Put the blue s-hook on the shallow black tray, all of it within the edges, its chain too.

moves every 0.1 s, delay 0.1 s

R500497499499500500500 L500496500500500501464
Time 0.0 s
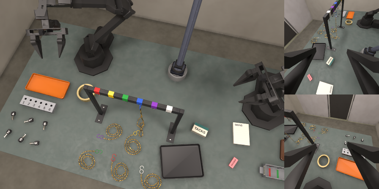C567 R405689373508562422401496487066 L579679332422561488492509599066

L495498501500501503500
L486501502502502505500
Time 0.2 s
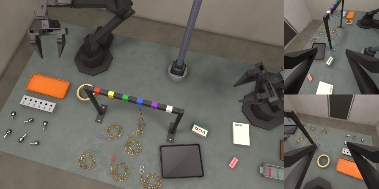C567 R405689373508562422401496487066 L579679332422561488492509599056

L474505503504502507500
L463511503506503509500
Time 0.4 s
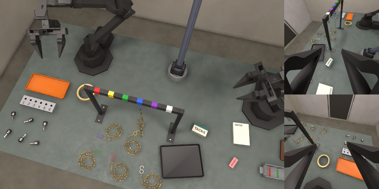C567 R405689373508562422401496487066 L577679332420559490493508599038

L451515504508503510500
L440518505511503511500
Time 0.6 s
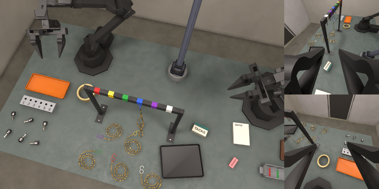C567 R405689373508562422401496487066 L571681333417556493494505600030

L432521506511501513500
L428523506509498516500
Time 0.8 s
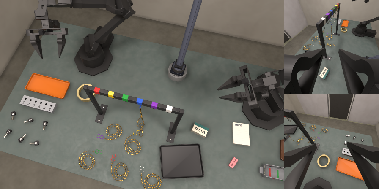C567 R405689373508562422401496487066 L562684333414551497496499600030

L431523504504494519500
L438519504499491521500
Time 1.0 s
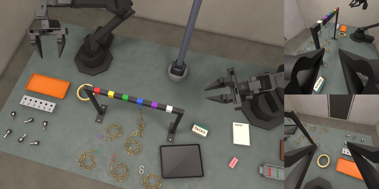C567 R405689373508562422401496487066 L551687334410543499496494600030

L446517502495489521500
L445514501491487523500
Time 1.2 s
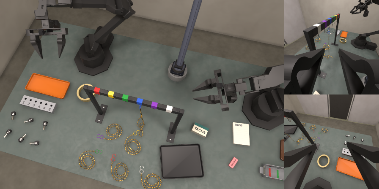C567 R405689373508562422401496487066 L541690335406533494491493599030

L439514499489484525500
L433514500490482524500
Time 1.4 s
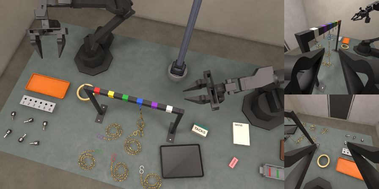C567 R405689373508562422401496487066 L532693334403521486485497599030

L430516496494480520500
L433514492497480516500
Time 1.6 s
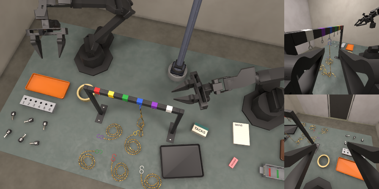C567 R405689373508562422401496487066 L522696334403508476476500597030

L440513489499481513500
L452510487500483511500
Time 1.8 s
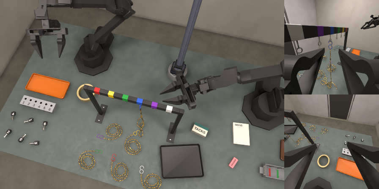C567 R405689373508562422401496487066 L512699333406500466466499594030

L463505488500486509500
L475500491500491507500
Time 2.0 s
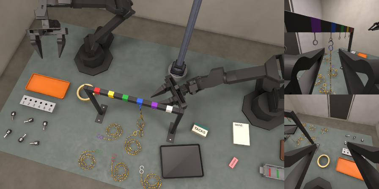C567 R405689373508562422401496487066 L504702331410496457457498590030

L485496495500495505500
hold
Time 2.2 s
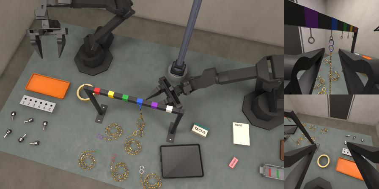C567 R405689373508562422401496487066 L500704329412494453453497588030

hold
L499490500500499503500
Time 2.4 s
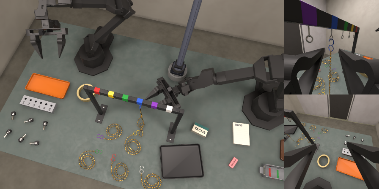C567 R405689373508562422401496487066 L499704329412493452452496588030

L499490500
hold
hold
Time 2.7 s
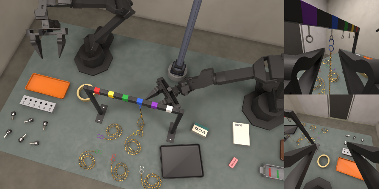C567 R405689373508562422401496487066 L499704329413493452452496588030

L496491498500498502500
L493491495500497502500
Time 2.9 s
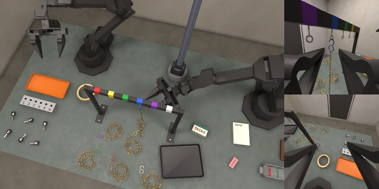C567 R405689373508562422401496487066 L499704329413493452452496587030

L488492491500495502500
L484493488501493501500
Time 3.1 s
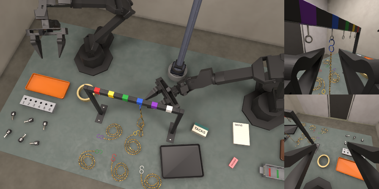C567 R405689373508562422401496487066 L498704328414493450450496587030

L484493486501492501500
L485493487501492501500
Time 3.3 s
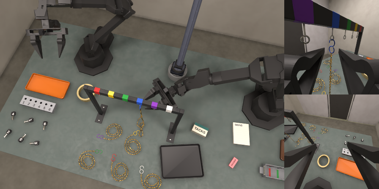C567 R405689373508562422401496487066 L496705327415494447447496585030

L488492489501494502500
L490491491501495502500
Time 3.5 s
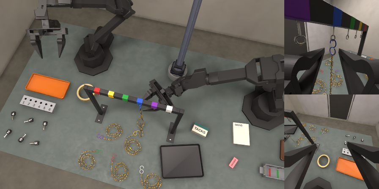C567 R405689373508562422401496487066 L493705325417495444444496583030

hold
hold
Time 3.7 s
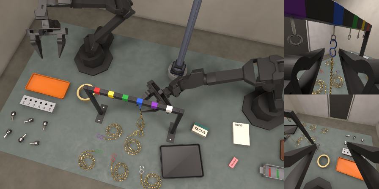C567 R405689373508562422401496487066 L492705324419496442442496582030

hold
hold
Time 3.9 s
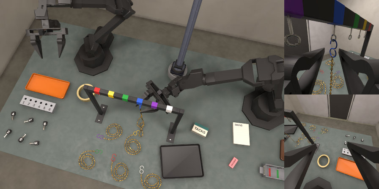C567 R405689373508562422401496487066 L492705323419496442442495581030

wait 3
L500489498500499503470
hold
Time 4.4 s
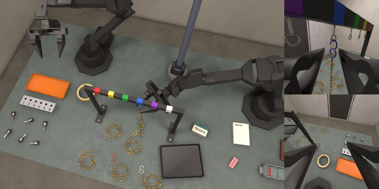C567 R405689373508562422401496487066 L491705323419496442442495581030

hold
hold
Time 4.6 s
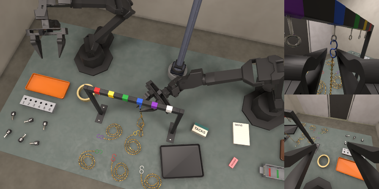C567 R405689373508562422401496487066 L492705323419496441441495581015

hold
hold
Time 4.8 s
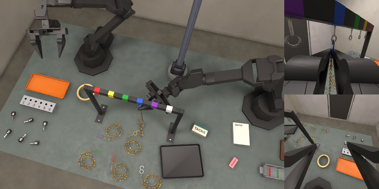C567 R405689373508562422401496487066 L491705323419496441442495581002

hold
hold
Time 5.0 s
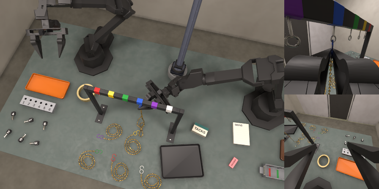C567 R405689373508562422401496487066 L491705323419496441442495581002

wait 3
L499490499497499504500
L499489499493498505500
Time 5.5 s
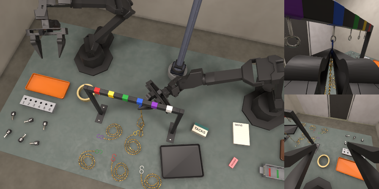C567 R405689373508562422401496487066 L491705323419495441442495581002

L499487499488496507500
L499486498484494509500
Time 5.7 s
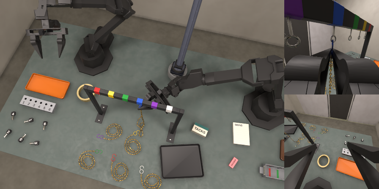C567 R405689373508562422401496487066 L491705323420493441441496581002

L499485497481493511500
L500485496480493511500
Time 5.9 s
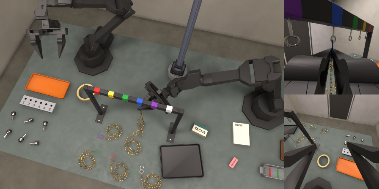C567 R405689373508562422401496487066 L491704323422487439439501579002

L500485496479493511500
L501485495479493511500
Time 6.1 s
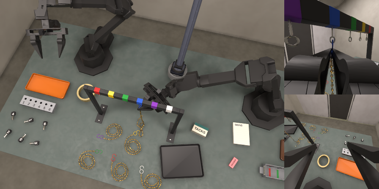C567 R405689373508562422401496487066 L491704322425477438436506576002

L501486495479492511500
L501486496479492511500
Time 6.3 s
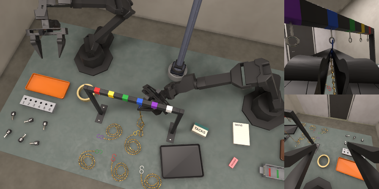C567 R405689373508562422401496487066 L491703322428467439433511573002

L502486496479493511500
L502486497480493511500
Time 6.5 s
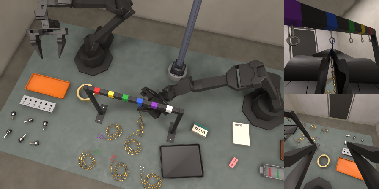C567 R405689373508562422401496487066 L491703321432457440429516569002

L502486497483494510500
L502487498486495509500
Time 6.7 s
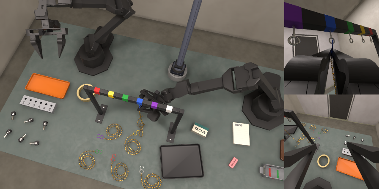C567 R405689373508562422401496487066 L491702320437448443426520564002

hold
L502488499494498505500
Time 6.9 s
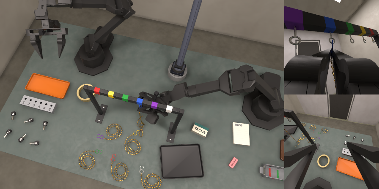C567 R405689373508562422401496487066 L491702320440441446423522560002

hold
hold
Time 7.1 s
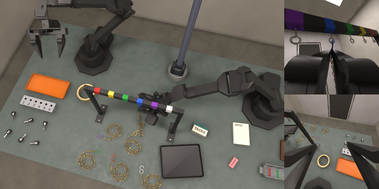C567 R405689373508562422401496487066 L492701320442438447422523559002

hold
hold
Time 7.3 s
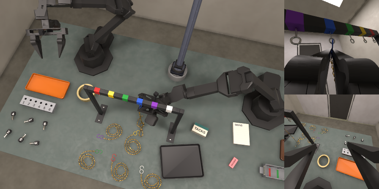C567 R405689373508562422401496487066 L492701320442438448422523558002

hold
hold
L504476501500500505500
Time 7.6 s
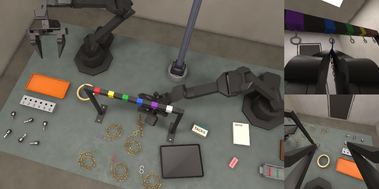C567 R405689373508562422401496487066 L492701320442437448422523558002

L507465502501500507500
L509464503
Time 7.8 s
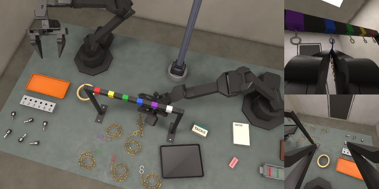C567 R405689373508562422401496487066 L492701320442437448422523558002

L511465506
L513466508
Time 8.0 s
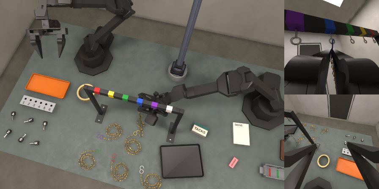C567 R405689373508562422401496487066 L492701320443438447422522558002

L514469509
L515470511
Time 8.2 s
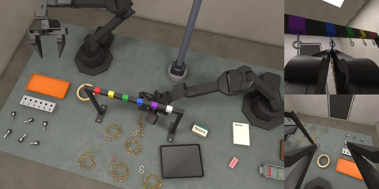C567 R405689373508562422401496487066 L492700321443437447422522559002

L516470511
L514469509
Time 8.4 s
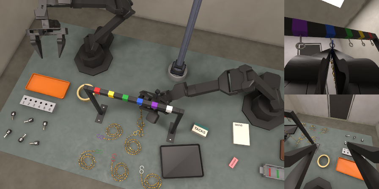C567 R405689373508562422401496487066 L493700322443438447422522558002

hold
hold
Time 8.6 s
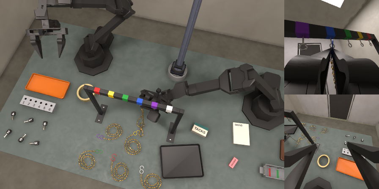C567 R405689373508562422401496487066 L494700324443438447422522559002

L509470502500499505500
hold
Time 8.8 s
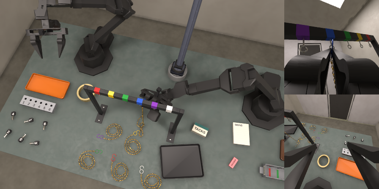C567 R405689373508562422401496487066 L495700324443437447422522559002

hold
hold
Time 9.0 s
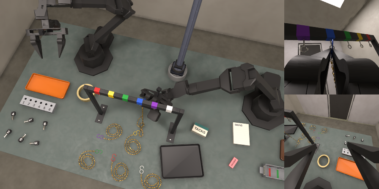C567 R405689373508562422401496487066 L495700324443438447422522558002

hold
hold
hold
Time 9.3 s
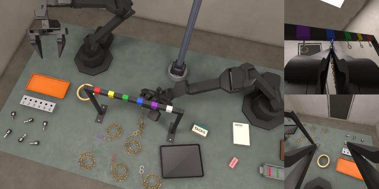C567 R405689373508562422401496487066 L495700324443438447422522558002

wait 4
L507473508500505505500
L507474516501510504500
L506473523501516503500
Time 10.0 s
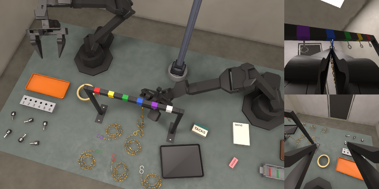C567 R405689373508562422401496487066 L495700325443438447422522558002

L506469527502519503500
L506460527503521502500
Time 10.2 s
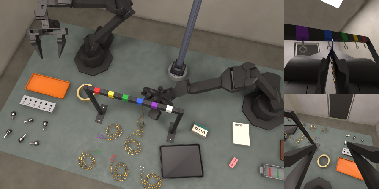C567 R405689373508562422401496487066 L495700328438439450427522564002

L507449526505522502500
L510435523506522501500
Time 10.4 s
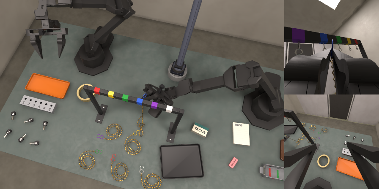C567 R405689373508562422401496487066 L495700331432441456434522572002

L514423521507521501500
L520412518508519500500
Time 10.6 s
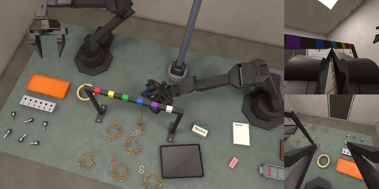C567 R405689373508562422401496487066 L494695335426444463444520580002

L524404514509516499500
L529396509509513499500
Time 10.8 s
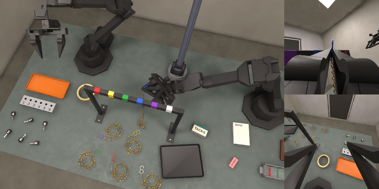C567 R405689373508562422401496487066 L495686338421447468453518587002

L534392503510510498500
L539392496511508497500
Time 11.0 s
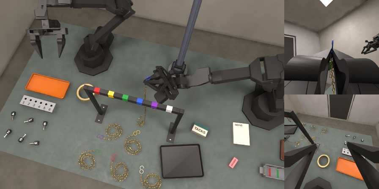C567 R405689373508562422401496487066 L497675340417451472461515591002

L544392491512505497500
L551397487512502497500
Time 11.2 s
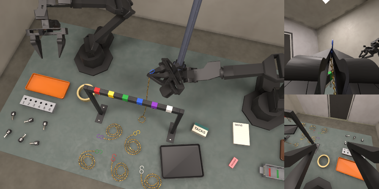C567 R405689373508562422401496487066 L501662340414457473465512593002

L556405486513500496500
L561416488513499496500
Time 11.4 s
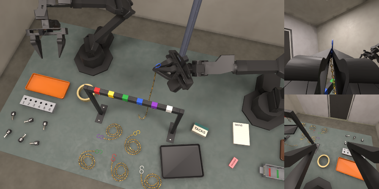C567 R405689373508562422401496487066 L506650338411463472467508594002

L565426489513498496500
L568438488514497496500
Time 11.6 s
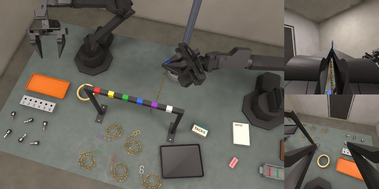C567 R405689373508562422401496487066 L513640335410470468465505593002

L569450484514495495500
L568461475514492494500
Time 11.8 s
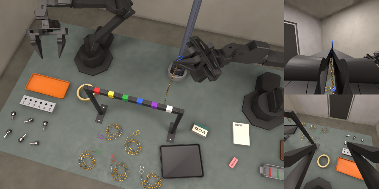C567 R405689373508562422401497487066 L521632333410477464463503593002

L565469466513490494500
L558475456511489493500
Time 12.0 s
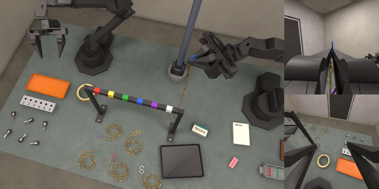C567 R405689373508562422401497487066 L530628330410484459459499591002

L550480447509488493500
L535487439509487493500
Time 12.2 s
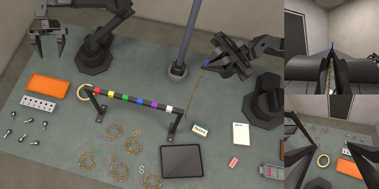C567 R405689373508562422401497487066 L537626324412492453453497588002

L521493434508487492500
L510495434508487493500
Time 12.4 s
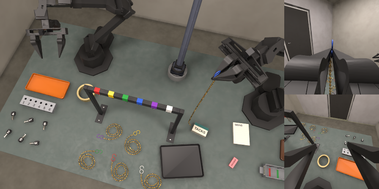C567 R405689373508562422401497487066 L542626315415499447447497585002

L500499437508488492500
L495498444507488494500
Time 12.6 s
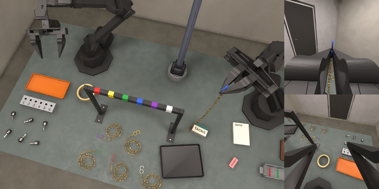C567 R405689373508562422401497487066 L545625305419506441441496581002

L493497452507489495500
L492496461506490496500
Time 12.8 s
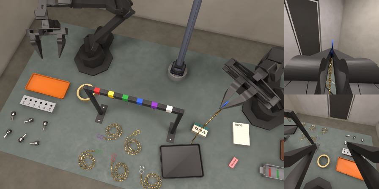C567 R405689373508562422401497487066 L544626296424512437436496577002

L492496469505491496500
L493495476503492497500
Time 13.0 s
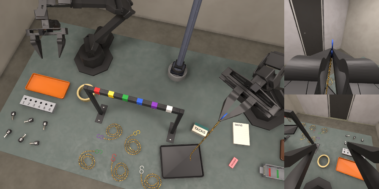C567 R405689373508562422401497487066 L542627289428517433431495573002

L495495481502494498500
L498494488
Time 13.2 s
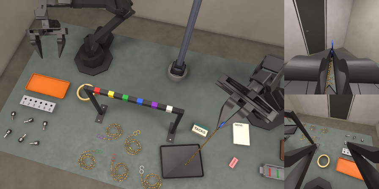C567 R405689373508562422401497487066 L540627285431520430428495569002

hold
L503493497500499501500
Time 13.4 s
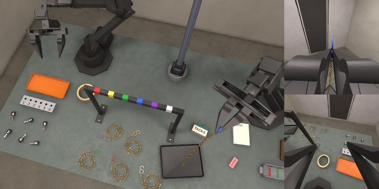C567 R405689373508562422401497487066 L539627283433522429426496568002

hold
hold
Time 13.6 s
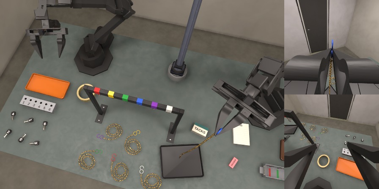C567 R405689373508562422401497487066 L539627282434523429426496567002

hold
hold
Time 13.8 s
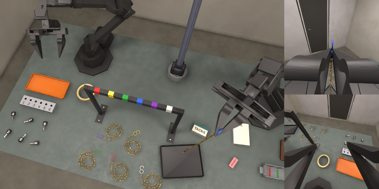C567 R405689373508562422401497487066 L539627282434523429426496567002

hold
hold
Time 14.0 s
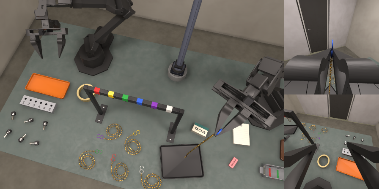C567 R405689373508562422401497487066 L539627282434523429426496567002

hold
hold
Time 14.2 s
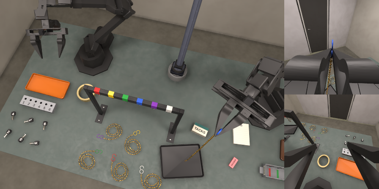C567 R405689373508562422401497487066 L539627282434523429426496567002

hold
hold
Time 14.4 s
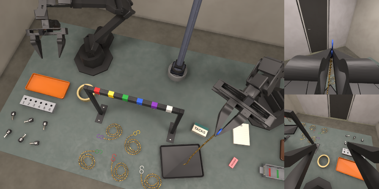C567 R405689373508562422401497487066 L539627282434523429426496567002

hold
hold
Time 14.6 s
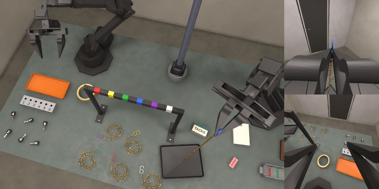C567 R405689373508562422401497487066 L539627282434523429426496567002

hold
hold
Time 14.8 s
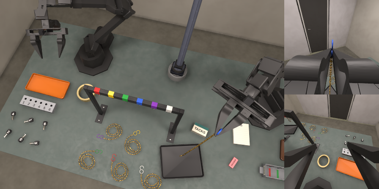C567 R405689373508562422401497487066 L539627282434523429426496567002

hold
hold
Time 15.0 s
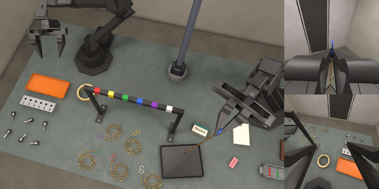C567 R405689373508562422401497487066 L539627282434523429426496567002

hold
hold
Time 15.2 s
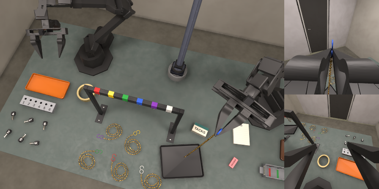C567 R405689373508562422401497487066 L539627282434523429426496567002

hold
hold
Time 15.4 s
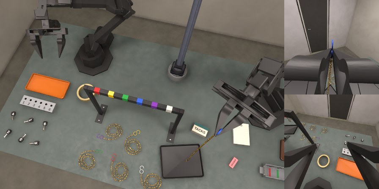C567 R405689373508562422401497487066 L539627282434523429426496567002

hold
hold
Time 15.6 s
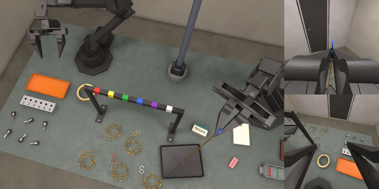C567 R405689373508562422401497487066 L539627282434523429426496567002

hold
hold
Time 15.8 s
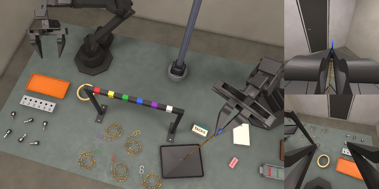C567 R405689373508562422401497487066 L539627282434523429426496567002

hold
hold
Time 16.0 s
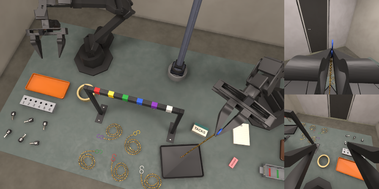C567 R405689373508562422401497487066 L539627282434523429426495567002

hold
hold
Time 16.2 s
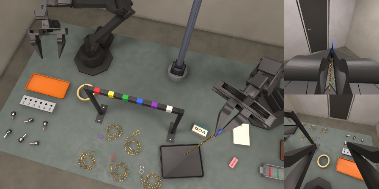C567 R405689373508562422401497487066 L539627282434523429426495567002

hold
hold
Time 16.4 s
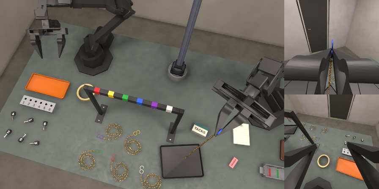C567 R405689373508562422401497487066 L539627282434523429426495567002

hold
hold
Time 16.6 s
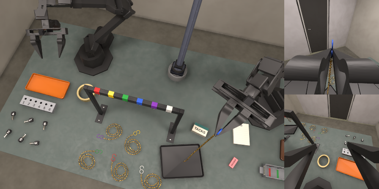C567 R405689373508562422401497487066 L539627282434523429426495567002

hold
hold
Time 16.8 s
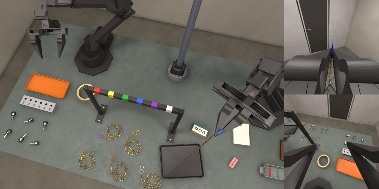C567 R405689373508562422401497487066 L539627282434523429426495567002

hold
hold
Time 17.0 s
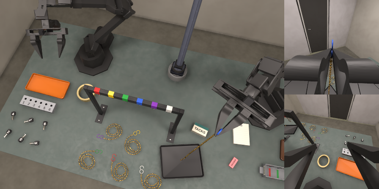C567 R405689373508562422401497487066 L539627282434523429426495567002

hold
hold
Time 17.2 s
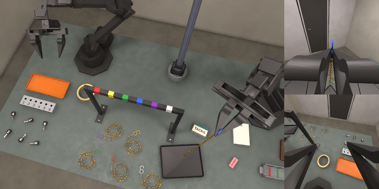C567 R405689373508562422401497487066 L539627282434523429426495567002

hold
hold
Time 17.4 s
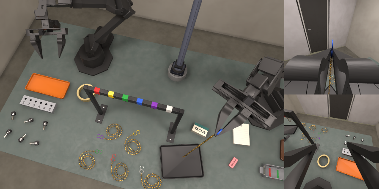C567 R405689373508562422401497487066 L539627282434523429426495567002

hold
hold
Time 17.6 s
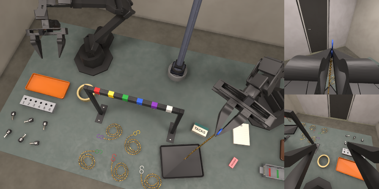C567 R405689373508562422401497487066 L539627282434523429426495567002

hold
hold
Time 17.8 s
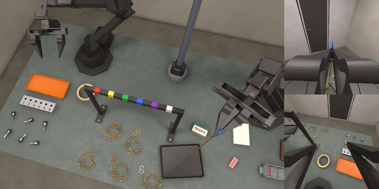C567 R405689373508562422401497487066 L539627282434523429426495567002

hold
hold
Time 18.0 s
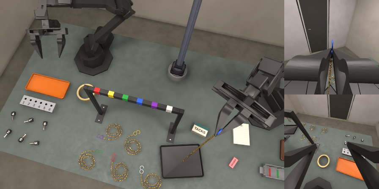C567 R405689373508562422401497487066 L539627282434523429426495567002

hold
hold
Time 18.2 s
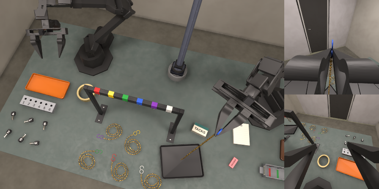C567 R405689373508562422401497487066 L539627282434523429426495567002

hold
hold
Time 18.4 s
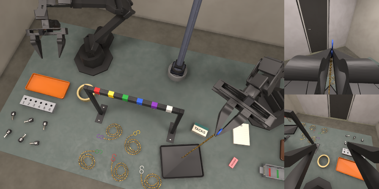C567 R405689373508562422401497487066 L539627282434523429426495567002

hold
hold
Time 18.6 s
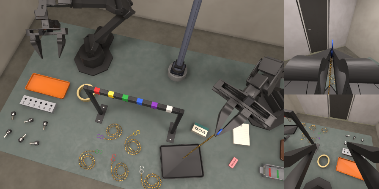C567 R405689373508562422401497487066 L539627282434523428426495567002

hold
hold
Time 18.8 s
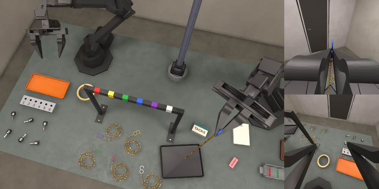C567 R405689373508562422401497487066 L539627282434523428426495567002

hold
hold
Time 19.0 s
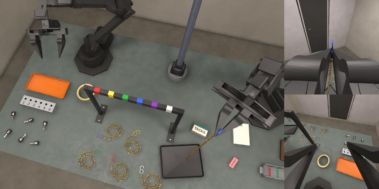C567 R405689373508562422401497487066 L539627282434523428426495567002

hold
hold
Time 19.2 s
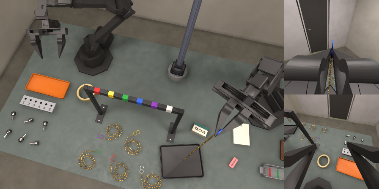C567 R405689373508562422401497487066 L539627282434523428426495567002

hold
hold
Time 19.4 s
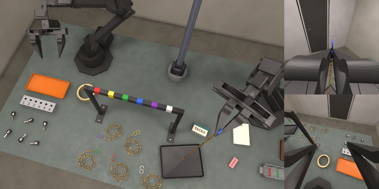C567 R405689373508562422401497487066 L539627282434523428426495567002

hold
hold
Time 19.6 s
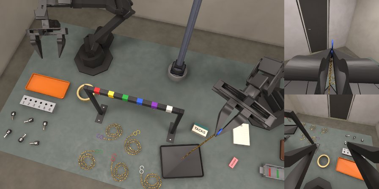C567 R405689373508562422401497487066 L539627282434523428426495567002

hold
hold
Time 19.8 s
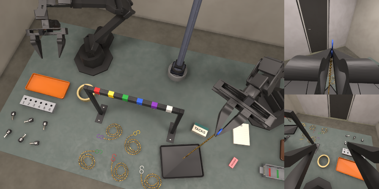C567 R405689373508562422401497487066 L539627282434523428426495567002

hold
hold
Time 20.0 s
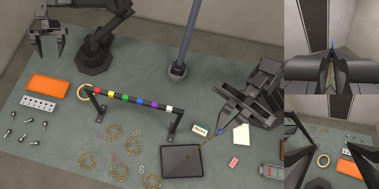C567 R405689373508562422401497487066 L539627282434523428426495567002

hold
hold
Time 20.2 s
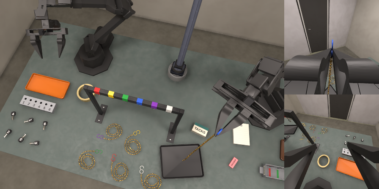C567 R405689373508562422401497487066 L539627282434523428426495567002

L508496503501499501500
L513501505503499501500
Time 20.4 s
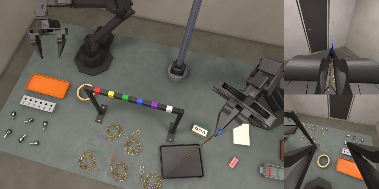C567 R405689373508562422401497487066 L539627282434523428426495567002

L513514505506499498500
L514524505508499496500
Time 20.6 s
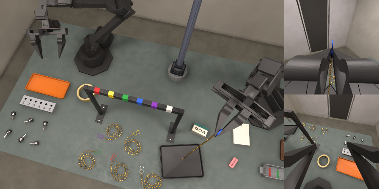C567 R405689373508562422401497487066 L539629281435525429425495566002

L514536506510498494500
L513548504513497492500
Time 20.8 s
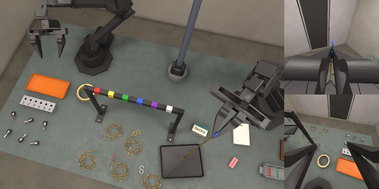C567 R405689373508562422401497487066 L539634282436530430425495566002

L512556505514497490500
L511560504515497489500
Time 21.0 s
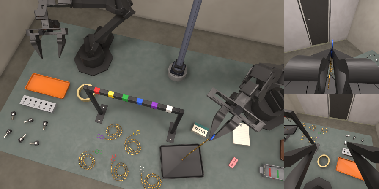C567 R405689373508562422401497487066 L539643282439539431424494565002

L508566503515497488500
L505572502516497488500
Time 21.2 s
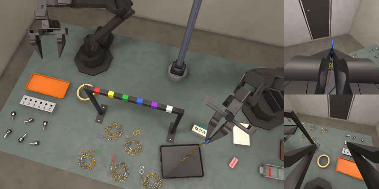C567 R405689373508562422401497487066 L539655282443549434423495563002

L504573501515498489500
L502573500515498490500
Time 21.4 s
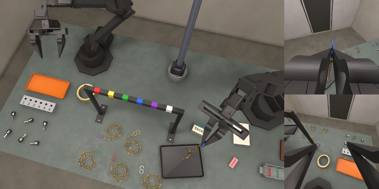C567 R405689373508562422401497487066 L540667283448559438421495561002

L501573499514498490500
L501573499514497490500
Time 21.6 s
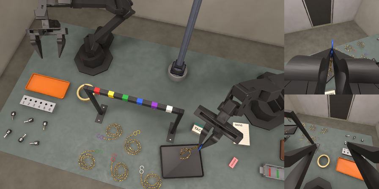C567 R405689373508562422401497487066 L540678283452567443420495560002

L502573500513497491500
L502573500513497491500
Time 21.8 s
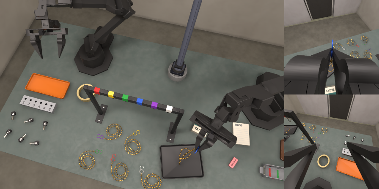C567 R405689373508562422401497487066 L540690283457574448419495559002

L501573501512498492500
L501573500511498493500
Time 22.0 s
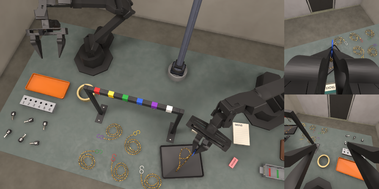C567 R405689373508562422401497487066 L540702283462580453418495557002

L498572499510498494500
L494571496509498494500
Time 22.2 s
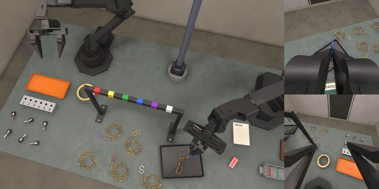C567 R405689373508562422401497487066 L540714283466584458418495556002

L488568492508498495500
L483565489506498497500
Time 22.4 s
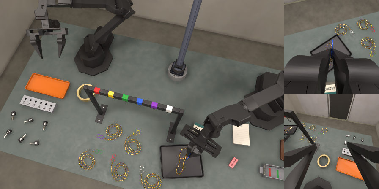C567 R405689373508562422401497487066 L540725283470587462417496555002

L481560488
L481555488501499500500
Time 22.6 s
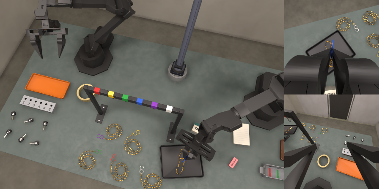C567 R405689373508562422401497487066 L538736282473590465416496555002

L484549489500500500500
L488544491
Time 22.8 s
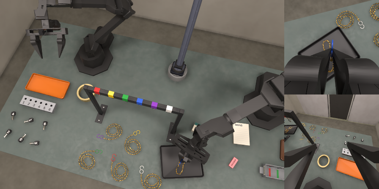C567 R405689373508562422401497487066 L535747281474591467416496554002

L491537493
L494530495
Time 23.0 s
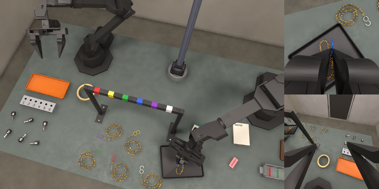C567 R405689373508562422401497487066 L533755279475591467416497554002

L497524497
L498518498
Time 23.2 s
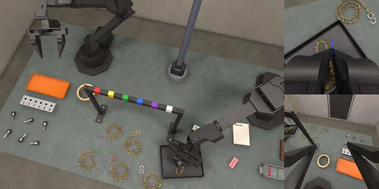C567 R405689373508562422401497487066 L532760279475591467416496554002

L499510498
hold
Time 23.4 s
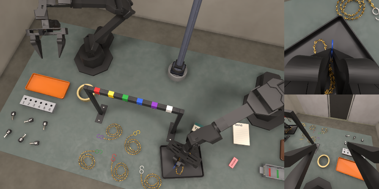C567 R405689373508562422401497487066 L532764279475591467416496554002

hold
hold
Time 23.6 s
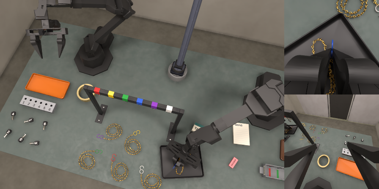C567 R405689373508562422401497487066 L532765279475591467416496554002

L500498498500500500540
L500498498500499500540
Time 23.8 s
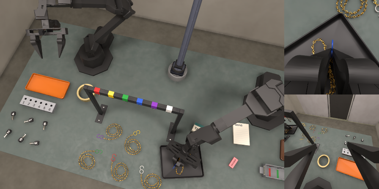C567 R405689373508562422401497487066 L532765279475591467416496554002

L499498498500499500540
L498497499500500501532
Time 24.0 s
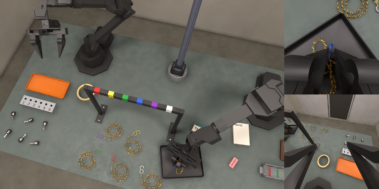C567 R405689373508562422401497487066 L532766278475591467416497554017

hold
hold
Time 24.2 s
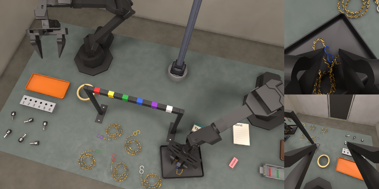C567 R405689373508562422401497487066 L532766278475591467416497554035

hold
hold
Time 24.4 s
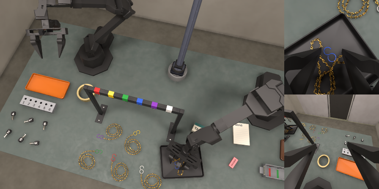C567 R405689373508562422401497487066 L532766278475591467416497554044

hold
hold
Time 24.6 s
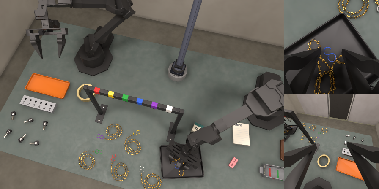C567 R405689373508562422401497487066 L532766278475591467416496554044

hold
L496478501499500503500
L495458502498500505500
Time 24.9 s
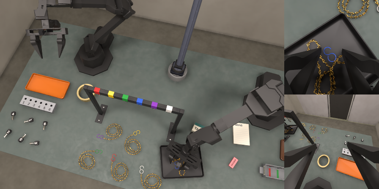C567 R405689373508562422401497487066 L532766278475591467416496554044

L495440504498501505500
L495424505
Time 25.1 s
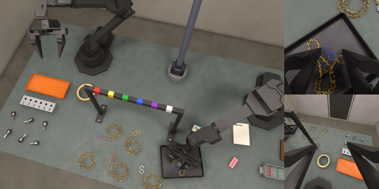C567 R405689373508562422401497487066 L533764279476591468415497553044

L496416505
L497417506497501507500
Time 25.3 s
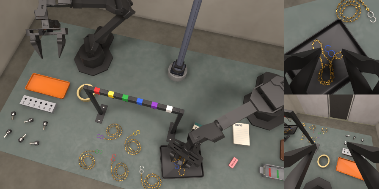C567 R405689373508562422401497487066 L533756280475591468416497554044

L498425506
L498435505
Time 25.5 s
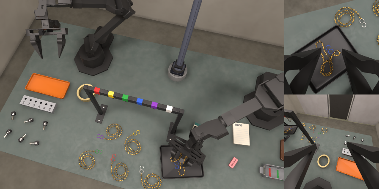C567 R405689373508562422401497487066 L533747281475591467416496554044

L498449503
hold
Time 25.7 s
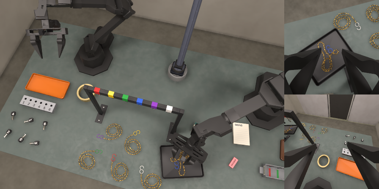C567 R405689373508562422401497487066 L533741281474591467416496554044

hold
hold
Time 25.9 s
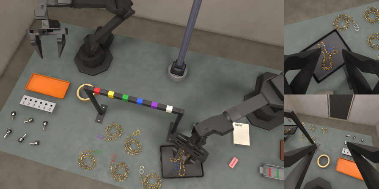C567 R405689373508562422401497487066 L534739282474591467416496554044

hold
hold
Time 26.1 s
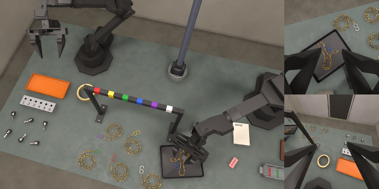C567 R405689373508562422401497487066 L534739282474591467416496554044

hold
hold
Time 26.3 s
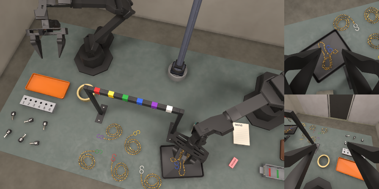C567 R405689373508562422401497487066 L534739282474591467416496554044

hold
hold
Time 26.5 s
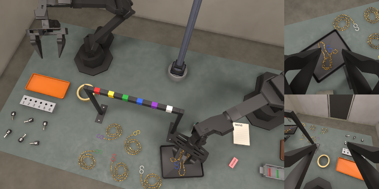C567 R405689373508562422401497487066 L534739282474591467416496554044

hold
hold
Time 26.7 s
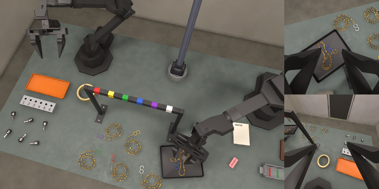C567 R405689373508562422401497487066 L534739282474591467416496554044

done
